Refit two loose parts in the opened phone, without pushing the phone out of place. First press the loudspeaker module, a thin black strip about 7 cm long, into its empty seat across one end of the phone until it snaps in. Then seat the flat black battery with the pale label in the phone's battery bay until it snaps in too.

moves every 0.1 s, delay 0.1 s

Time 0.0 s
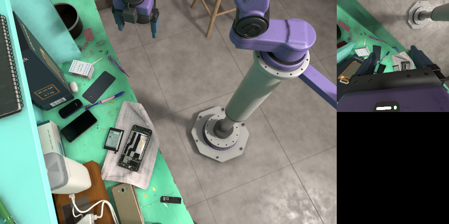C569 R471655372500600501597501475094e523556363

hold
R501502496501499501500
R503504489502496501494
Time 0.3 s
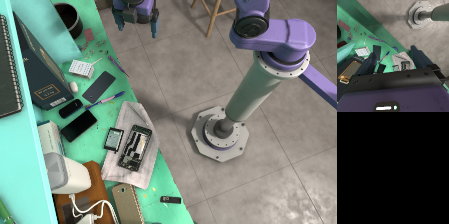C569 R471656371499600501597501475094e524556363

R506507478504492502500
R509510468506489504489
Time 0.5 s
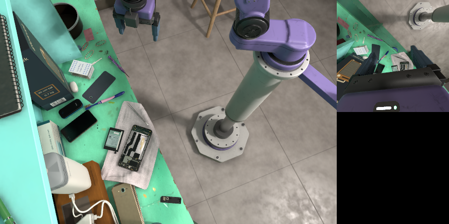C569 R472657367498600504598503481094e524556360

R510512461507487506500
R510513459508486506495
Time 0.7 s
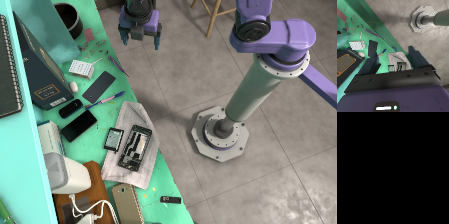C569 R475660358492599509599508491083e526555354

R511513459508485506500
R511513460508485506496
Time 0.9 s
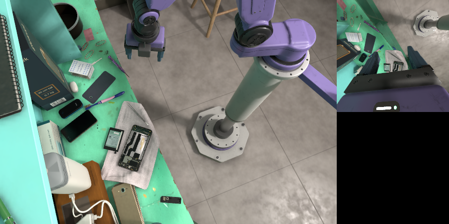C569 R477663349487598514599513503078e527555347

R510513462508486505500
R510513462508486505495
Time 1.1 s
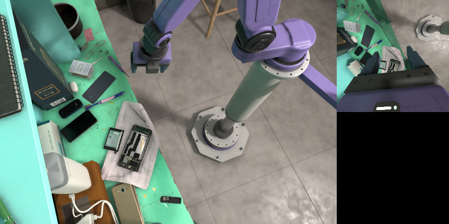C569 R479666340481596519597517515074e527555340

R510512463507485506500
R510512463507485506496
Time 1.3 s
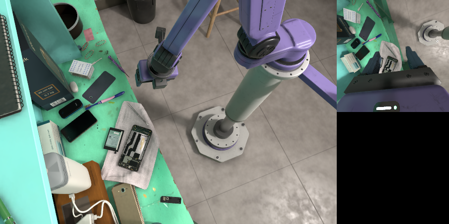C569 R481669332474594522594520528069e527556333

R510512463508486506500
R509512464508486506496
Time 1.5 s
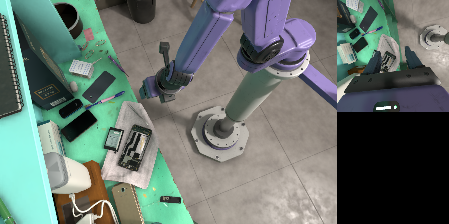C569 R484671323467591524589521539065e526558324

R509512464508485506500
R509512464508485506496
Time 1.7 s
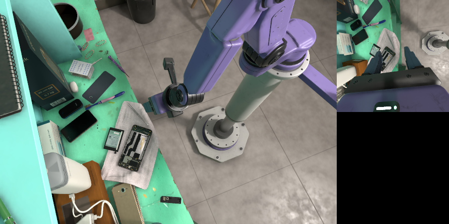C569 R486674315460588526583522551061e526560315

R509511464507486506500
R509512465507486506495
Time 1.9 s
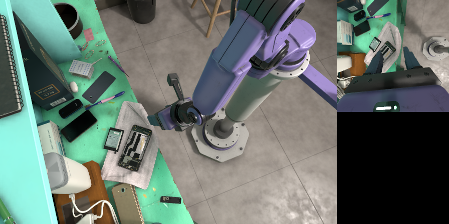C569 R488677307453584526576523561057e527564306

R509512464508485506500
R509512464508485506496
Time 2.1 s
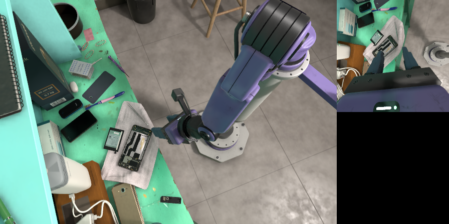C569 R490680299446580526567522571052e529568297

R510512464508485505500
R510512463508485505495
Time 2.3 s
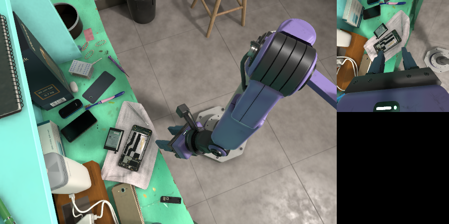C569 R492682291440576524557520579048e532572288

R510512462508485506500
R510512462508486506496
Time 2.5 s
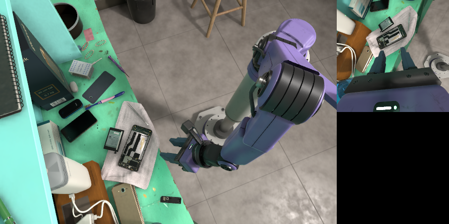C569 R494685283434572522547517587043e536577280

R510513461508485506500
R510513460508485506495
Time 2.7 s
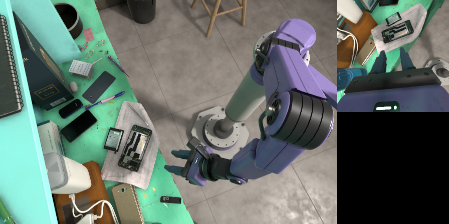C569 R496688274429568518536513592039e540583273

R510514459508485505500
R509517459508485505496
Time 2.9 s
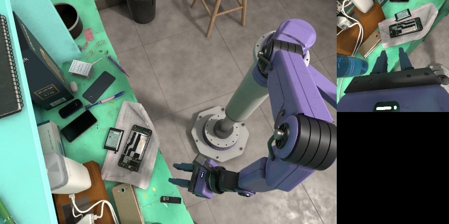C569 R499691265424563514525508597034e545588267

R504523462507487505500
R498529467505489504500
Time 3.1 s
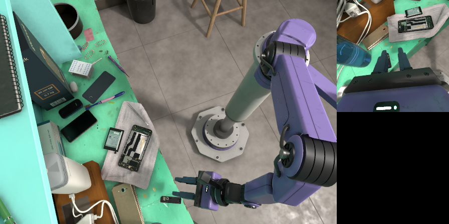C569 R500696256420560510515503599030e548596262

R493528479503492503500
R491521492
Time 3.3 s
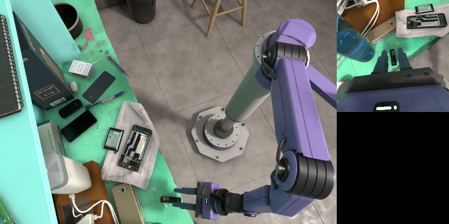C569 R498702251418557507508500600030e547604259

R492512499500499500500
R496505500
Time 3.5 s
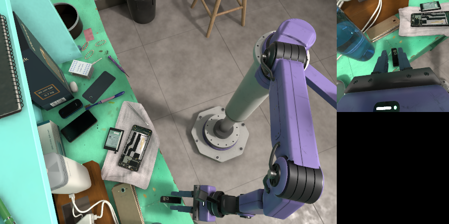C569 R496705250418557506507500600030e546607259

hold
hold
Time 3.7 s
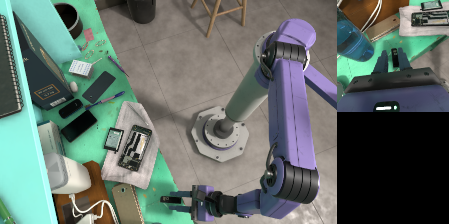C569 R496706250418557506507500600030e545607259

R500500501
R498503501
R495507501
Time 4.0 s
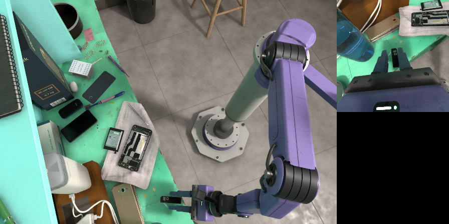C569 R496706251418557506507500600030e545607259

R494511502
R495512502
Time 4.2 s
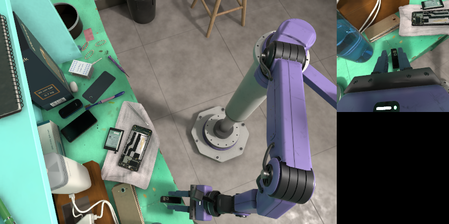C569 R494709251418557506507500600030e544610259

R497510500
R499509500
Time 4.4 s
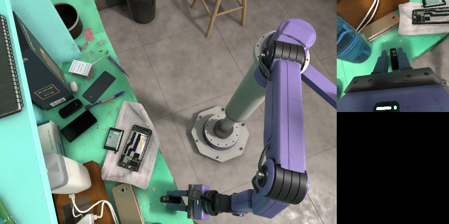C569 R494711251418557506507500600030e543612258

hold
hold
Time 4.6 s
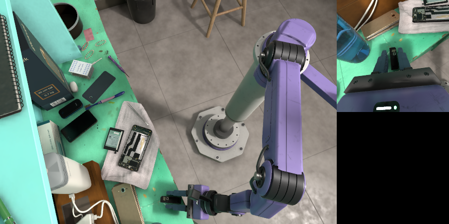C569 R494712251418557506507500600030e543613258

R500500500
R500500500500500499497
hold
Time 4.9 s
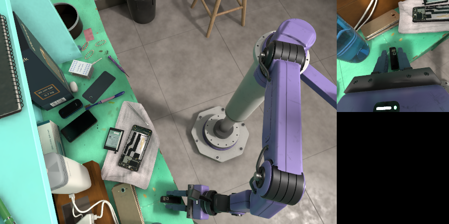C569 R494712251418557506507500600030e543613258

R500500500
hold
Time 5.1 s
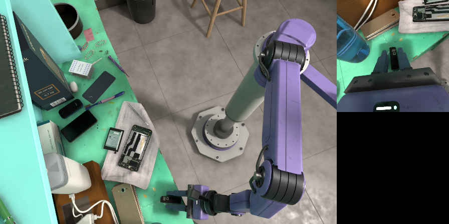C569 R494712251419558506507500600029e543613258

R500500500500500500497
hold
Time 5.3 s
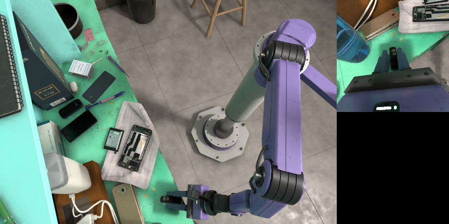C569 R494712251419558506507500600024e543613258

R500500500500500500497
hold
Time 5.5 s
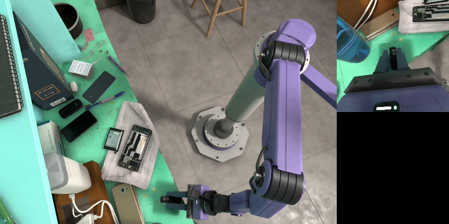C569 R494712251419558506507500600021e543613258

R500500500500500500497
hold
hold
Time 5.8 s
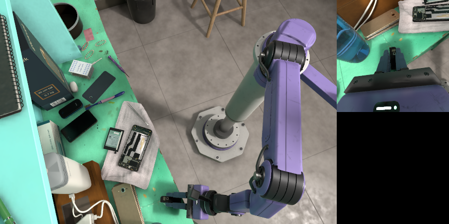C569 R494712251419558506507500600019e543613258

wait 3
R499492501
R496484503500501500500
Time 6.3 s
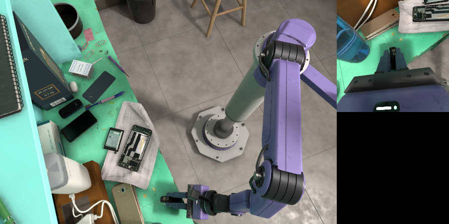C569 R494711251419558506507500600019e543611259

R489478511500503500500
R481475521500504500500
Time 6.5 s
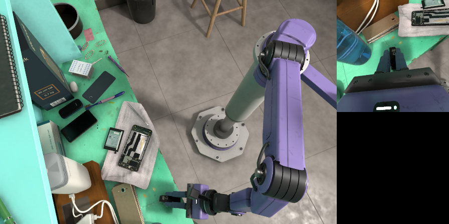C569 R491706253419558507509500600019e541607260

R474482531500505500500
R471492538500505501500
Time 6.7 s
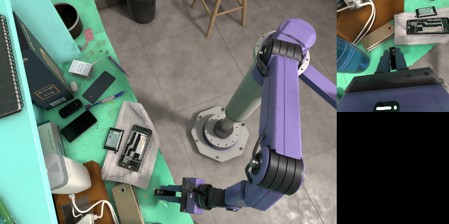C569 R486702260419558510513500599019e535602264

R472498543500506501500
R475500546500506500500
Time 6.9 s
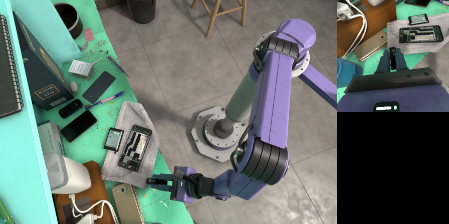C569 R480701269419558514517501599019e528601268

R478500548500506500500
R482500549500506500500
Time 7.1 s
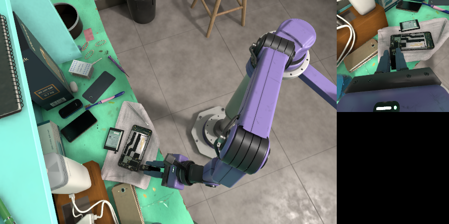C569 R475701280420558517522501598019e521601273

R486501550500505500500
R489503550500505500500
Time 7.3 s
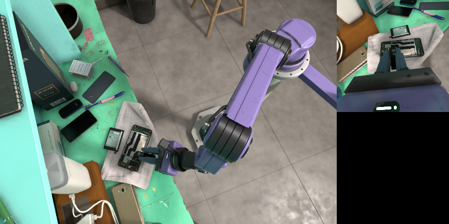C569 R471701291421558520525501597019e515601278

R492508546500505500500
R494513540500504500500
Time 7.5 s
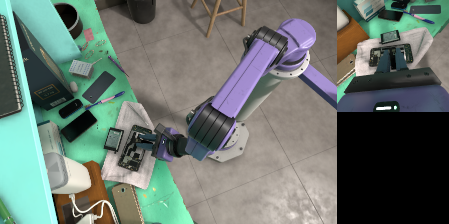C569 R470703302422558523529501596019e509603282

R497514526500503500500
R499513514
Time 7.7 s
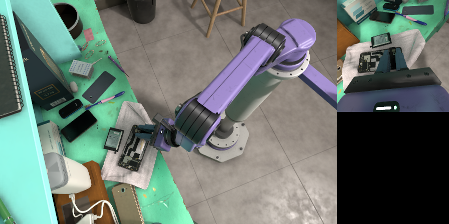C569 R469706308422558525531501595019e505607285

R500508505
R500503501
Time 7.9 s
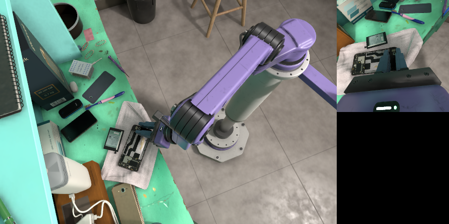C569 R469708310423558525532501595019e504609285

hold
hold
R499502500
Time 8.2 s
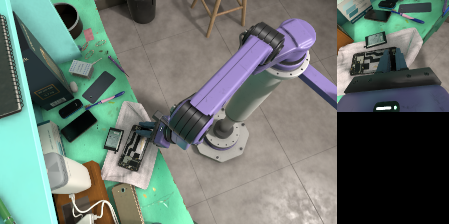C569 R469708310423558525532501595019e504609285

R498504501
R498504501
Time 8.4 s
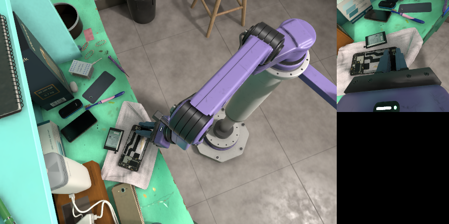C569 R468709310423558525532501595019e504610285

R499504501501500499506
hold
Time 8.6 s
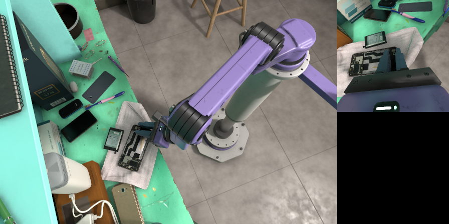C569 R468710310423558525532501595019e503611285

R500501500500500500500
hold
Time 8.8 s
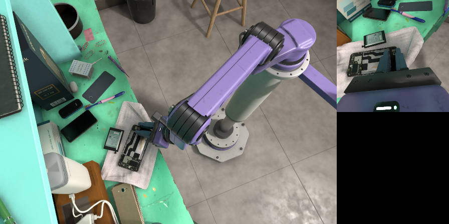C569 R468710310423558526532500595020e503611285

hold
hold
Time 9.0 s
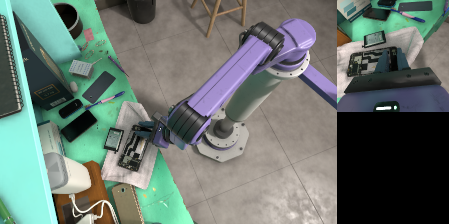C569 R468710310423558526532500595025e503611285

hold
R500498499
R500497499500500501475
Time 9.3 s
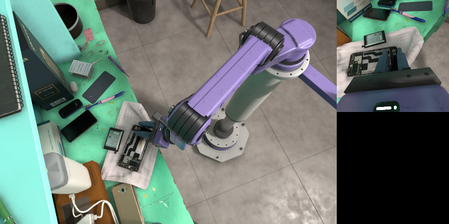C569 R468710310423558526532500595025e503611285

R500498499
R500499500
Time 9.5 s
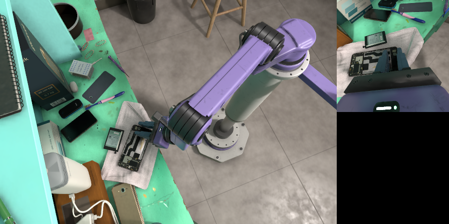C569 R468710310422558526532500595025e504611285

hold
hold
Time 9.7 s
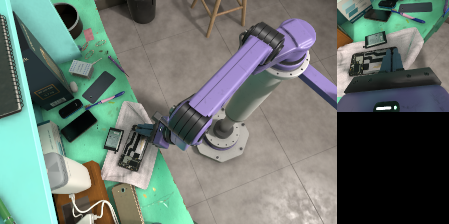C569 R468709310422558526532500595000e504610285

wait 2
R500503499
R500506499
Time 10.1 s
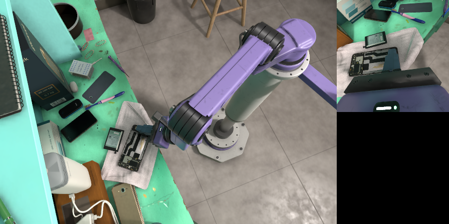C569 R468709310422558526532500595000e504611285

R500508500
R501511502
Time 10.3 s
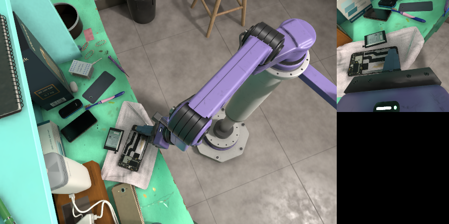C569 R468711310422557526532501595000e503612285

R502514503
R503517503
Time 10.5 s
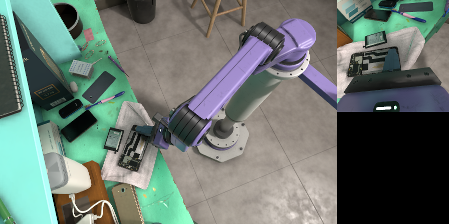C569 R468711310421555526532501595000e504613284

R503518502
hold
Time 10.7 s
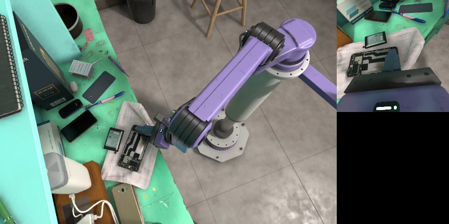C569 R468711310420554526532502595000e504614284

hold
hold
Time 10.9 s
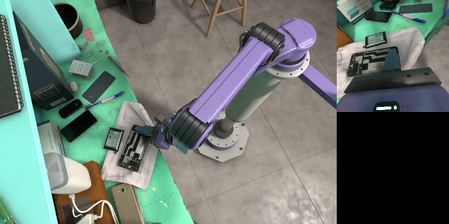C569 R468711310419553526532502595000e504615283

R501511502
R500504501
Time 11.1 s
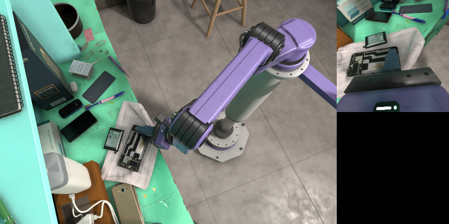C569 R468711309420554526531501595000e504614283

R497493500
R492483497499500497536
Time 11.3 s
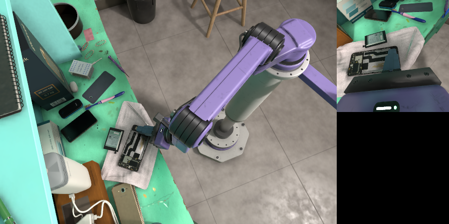C569 R468709309422557526531500595000e504611285

R479481492500498500500
R467487487500495502540
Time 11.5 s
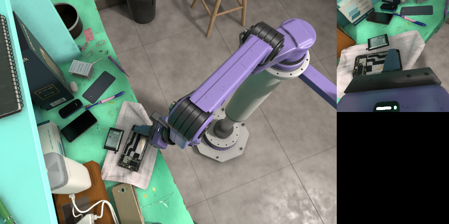C569 R463705308421557525530500595019e503606288

R462495485500494502540
R464500486501495502540
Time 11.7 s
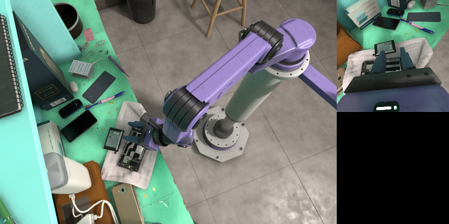C569 R455704305420555521526501597059e500605291

R473502489500496502531
R483502493500497501500
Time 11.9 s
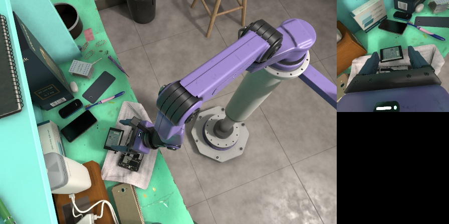C569 R448704302418554519523501597090e497606294

R492501496
hold
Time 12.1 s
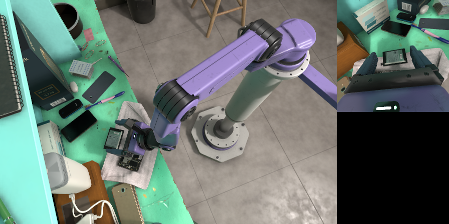C569 R446704301418554518522500598090e497606294

R500500500
hold
R500501500
R498504501
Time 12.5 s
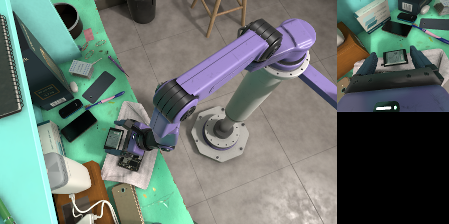C569 R446704301418554518522501598090e497606294

R496507501
R495510502
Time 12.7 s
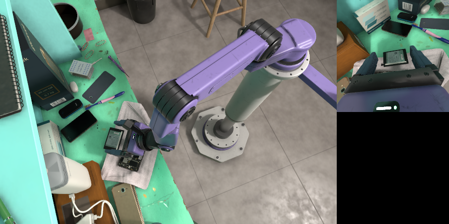C569 R446706301418554518522501598090e496608295

R495512502
R497511501
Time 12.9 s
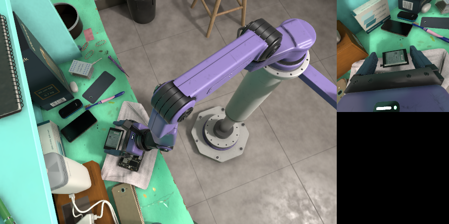C569 R444708302418554518522501598090e495611295

R499509501
R500505500
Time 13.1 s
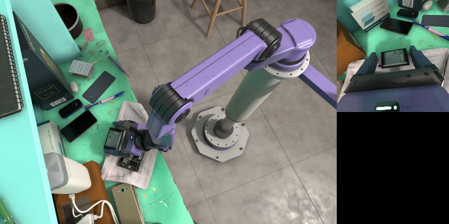C569 R444710302418554518522501598090e494613295

hold
R500500500
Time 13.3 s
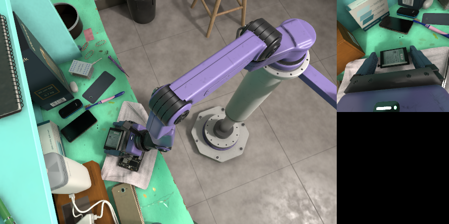C569 R444711302418554518522501598090e494613295

R500500500500500501497
hold
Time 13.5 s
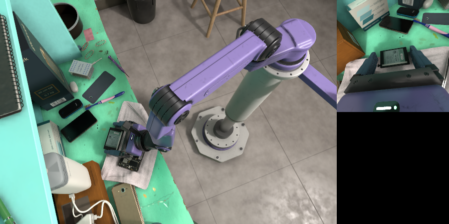C569 R444711302417554518522501598090e494613295

R500500500500500500500
hold
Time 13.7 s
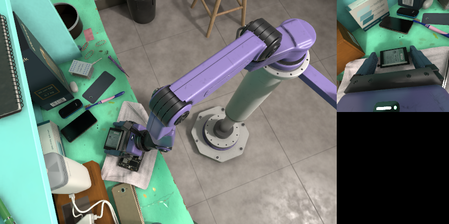C569 R444711302417553518522501598087e494614295

R500500500500500500497
hold
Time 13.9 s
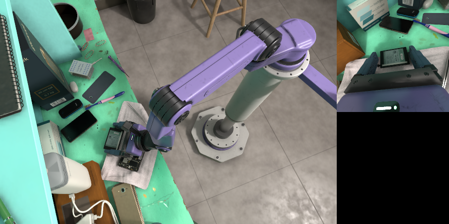C569 R444711302417553518522501598084e494613295

R500500500500500500497
hold
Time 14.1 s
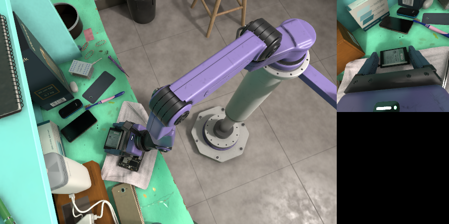C569 R444711302417553518522501598081e494614295

R500500500500500500497
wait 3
R501492500
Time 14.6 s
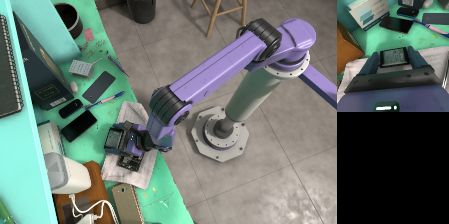C569 R444711302417553518522501598079e494614295

R505485499500501500500
R519485496500503499500
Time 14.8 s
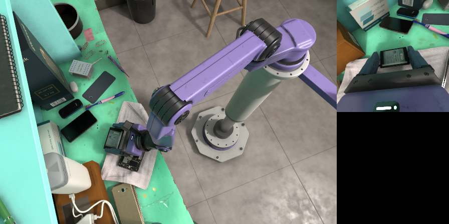C569 R444709302417553518522501598079e495610294

R533488493500504498500
R539495491499505498500
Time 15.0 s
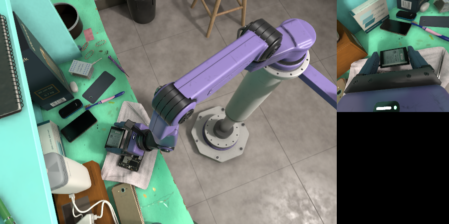C569 R450706301419554520524501597079e500607290

R538502492500506498500
R526508494500504499500
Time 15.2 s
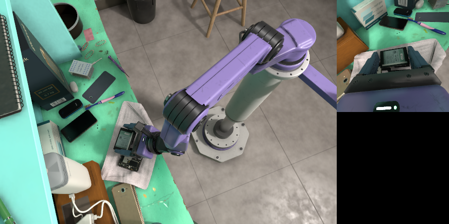C569 R459705299420556523528501596079e505606284

R513512497500502499500
R504508500
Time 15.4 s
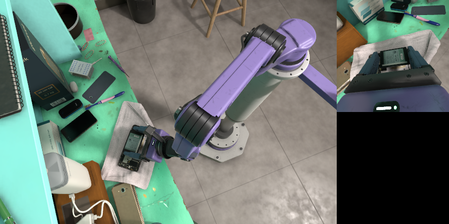C569 R463707298421556525531501595079e507608282

hold
hold
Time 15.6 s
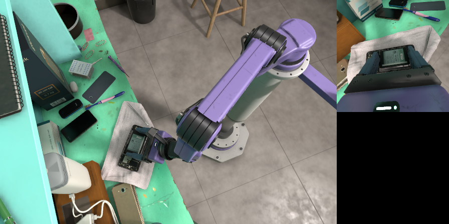C569 R464709298422557526531500595079e507609282

R500502499
R500503499499500500500
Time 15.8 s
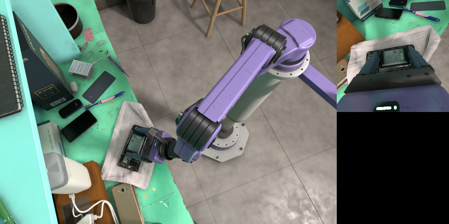C569 R464709298422557526531500595079e507609281

R500503500
R500503500500500500505
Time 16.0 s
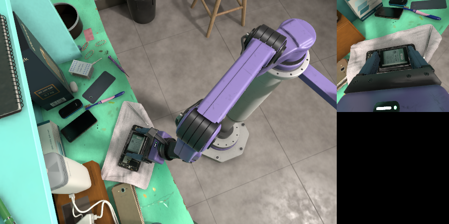C569 R464710298422557525531501595079e507610281

hold
hold
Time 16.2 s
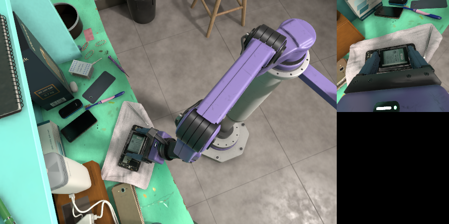C569 R464710297422557525531501595079e507610281

hold
hold
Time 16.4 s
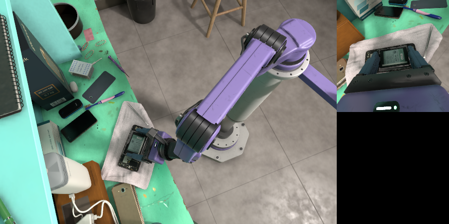C569 R464710297422557525531501595084e507610281

hold
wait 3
R500498500
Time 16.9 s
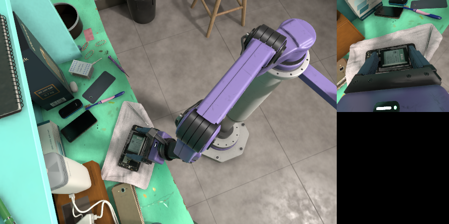C569 R464710297422557525531501595084e507610281

R500495500500500499460
hold
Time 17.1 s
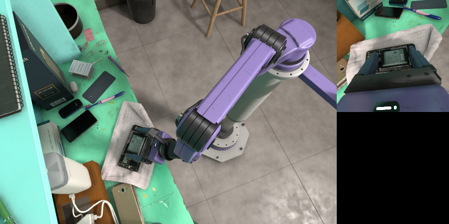C569 R464709297422557525531501595084e507609282

R499499501
hold
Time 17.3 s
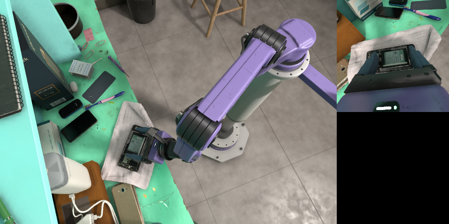C569 R464709298422558525531501595082e507609282

hold
hold
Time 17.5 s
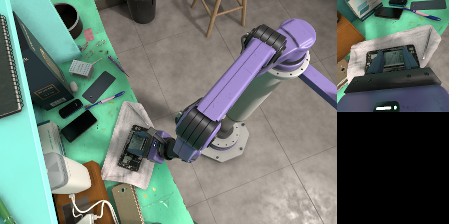C569 R464709298422558525531501595044e507609282

hold
R501503500
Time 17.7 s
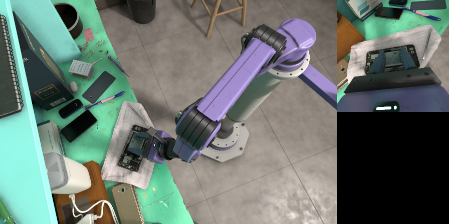C569 R464709298422558525531501595044e507609282

R501507501
R501509501
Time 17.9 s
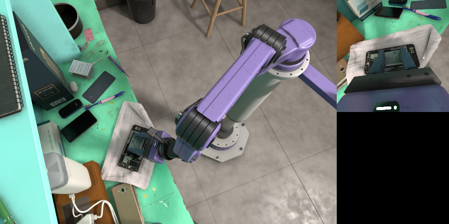C569 R464710298422557525531501595044e507610282

R502511502
R503515503
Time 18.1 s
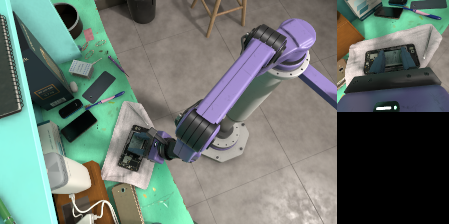C569 R464710298421556526531501595044e507611281

R503518503
R503519503
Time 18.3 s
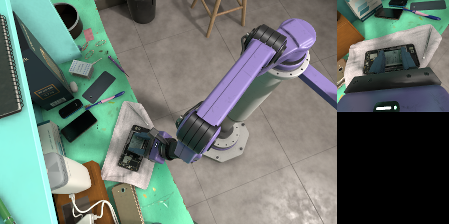C569 R464710298420554526531501595044e508612281

hold
hold
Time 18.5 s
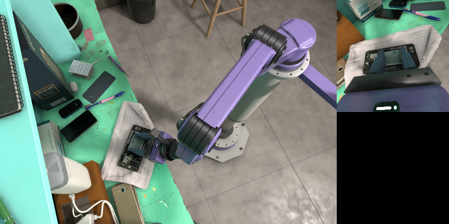C569 R464710298419553526531501595044e508613280

hold
R501513502
R500506501
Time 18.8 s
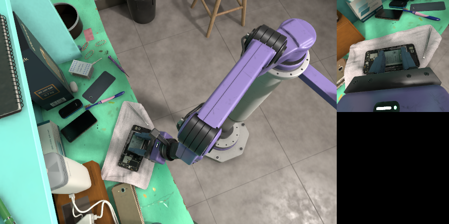C569 R464710298420553526531501595044e508612280

R501496500
R503485498499500497516
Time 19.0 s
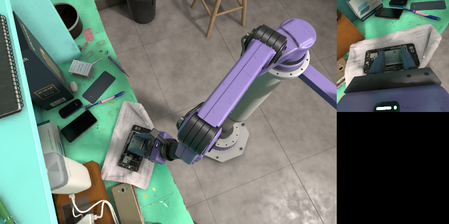C569 R465710298421556526531500595044e508610281

R511474495
R520469493500500499540
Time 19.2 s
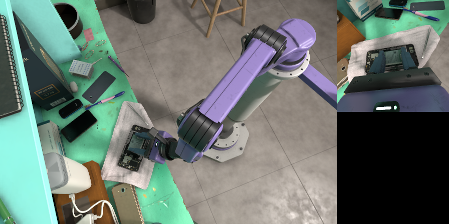C569 R466706297422557525531500595044e510604281

R524470492
R524475492500501500516
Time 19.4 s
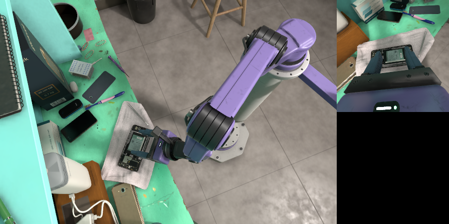C569 R471699295422558525531500595084e516597280

R519482494
R512489496500500500500
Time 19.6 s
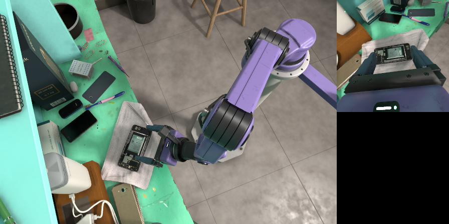C569 R476693294423558526532500595094e521592278

R506495498
hold
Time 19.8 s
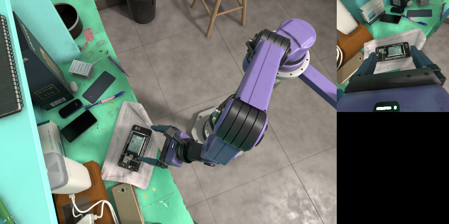C569 R478692293423558525531500595094e522591278

hold
hold
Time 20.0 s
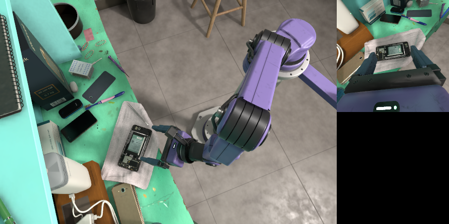C569 R478691293423558525531500595094e522591278

hold
hold
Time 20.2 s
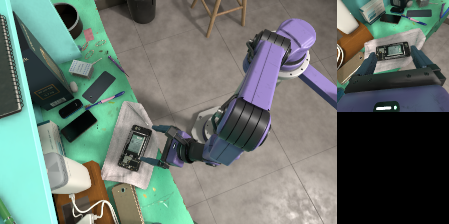C569 R478691293423558526531500595094e522591278

hold
hold
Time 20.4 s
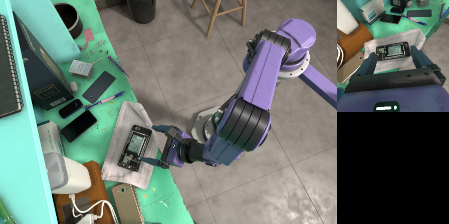C569 R478691293422558526531500595094e522591278

hold
hold
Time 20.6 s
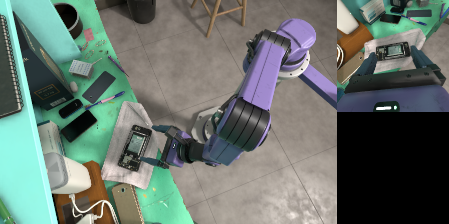C569 R478691293422558526532500595094e522591278

done
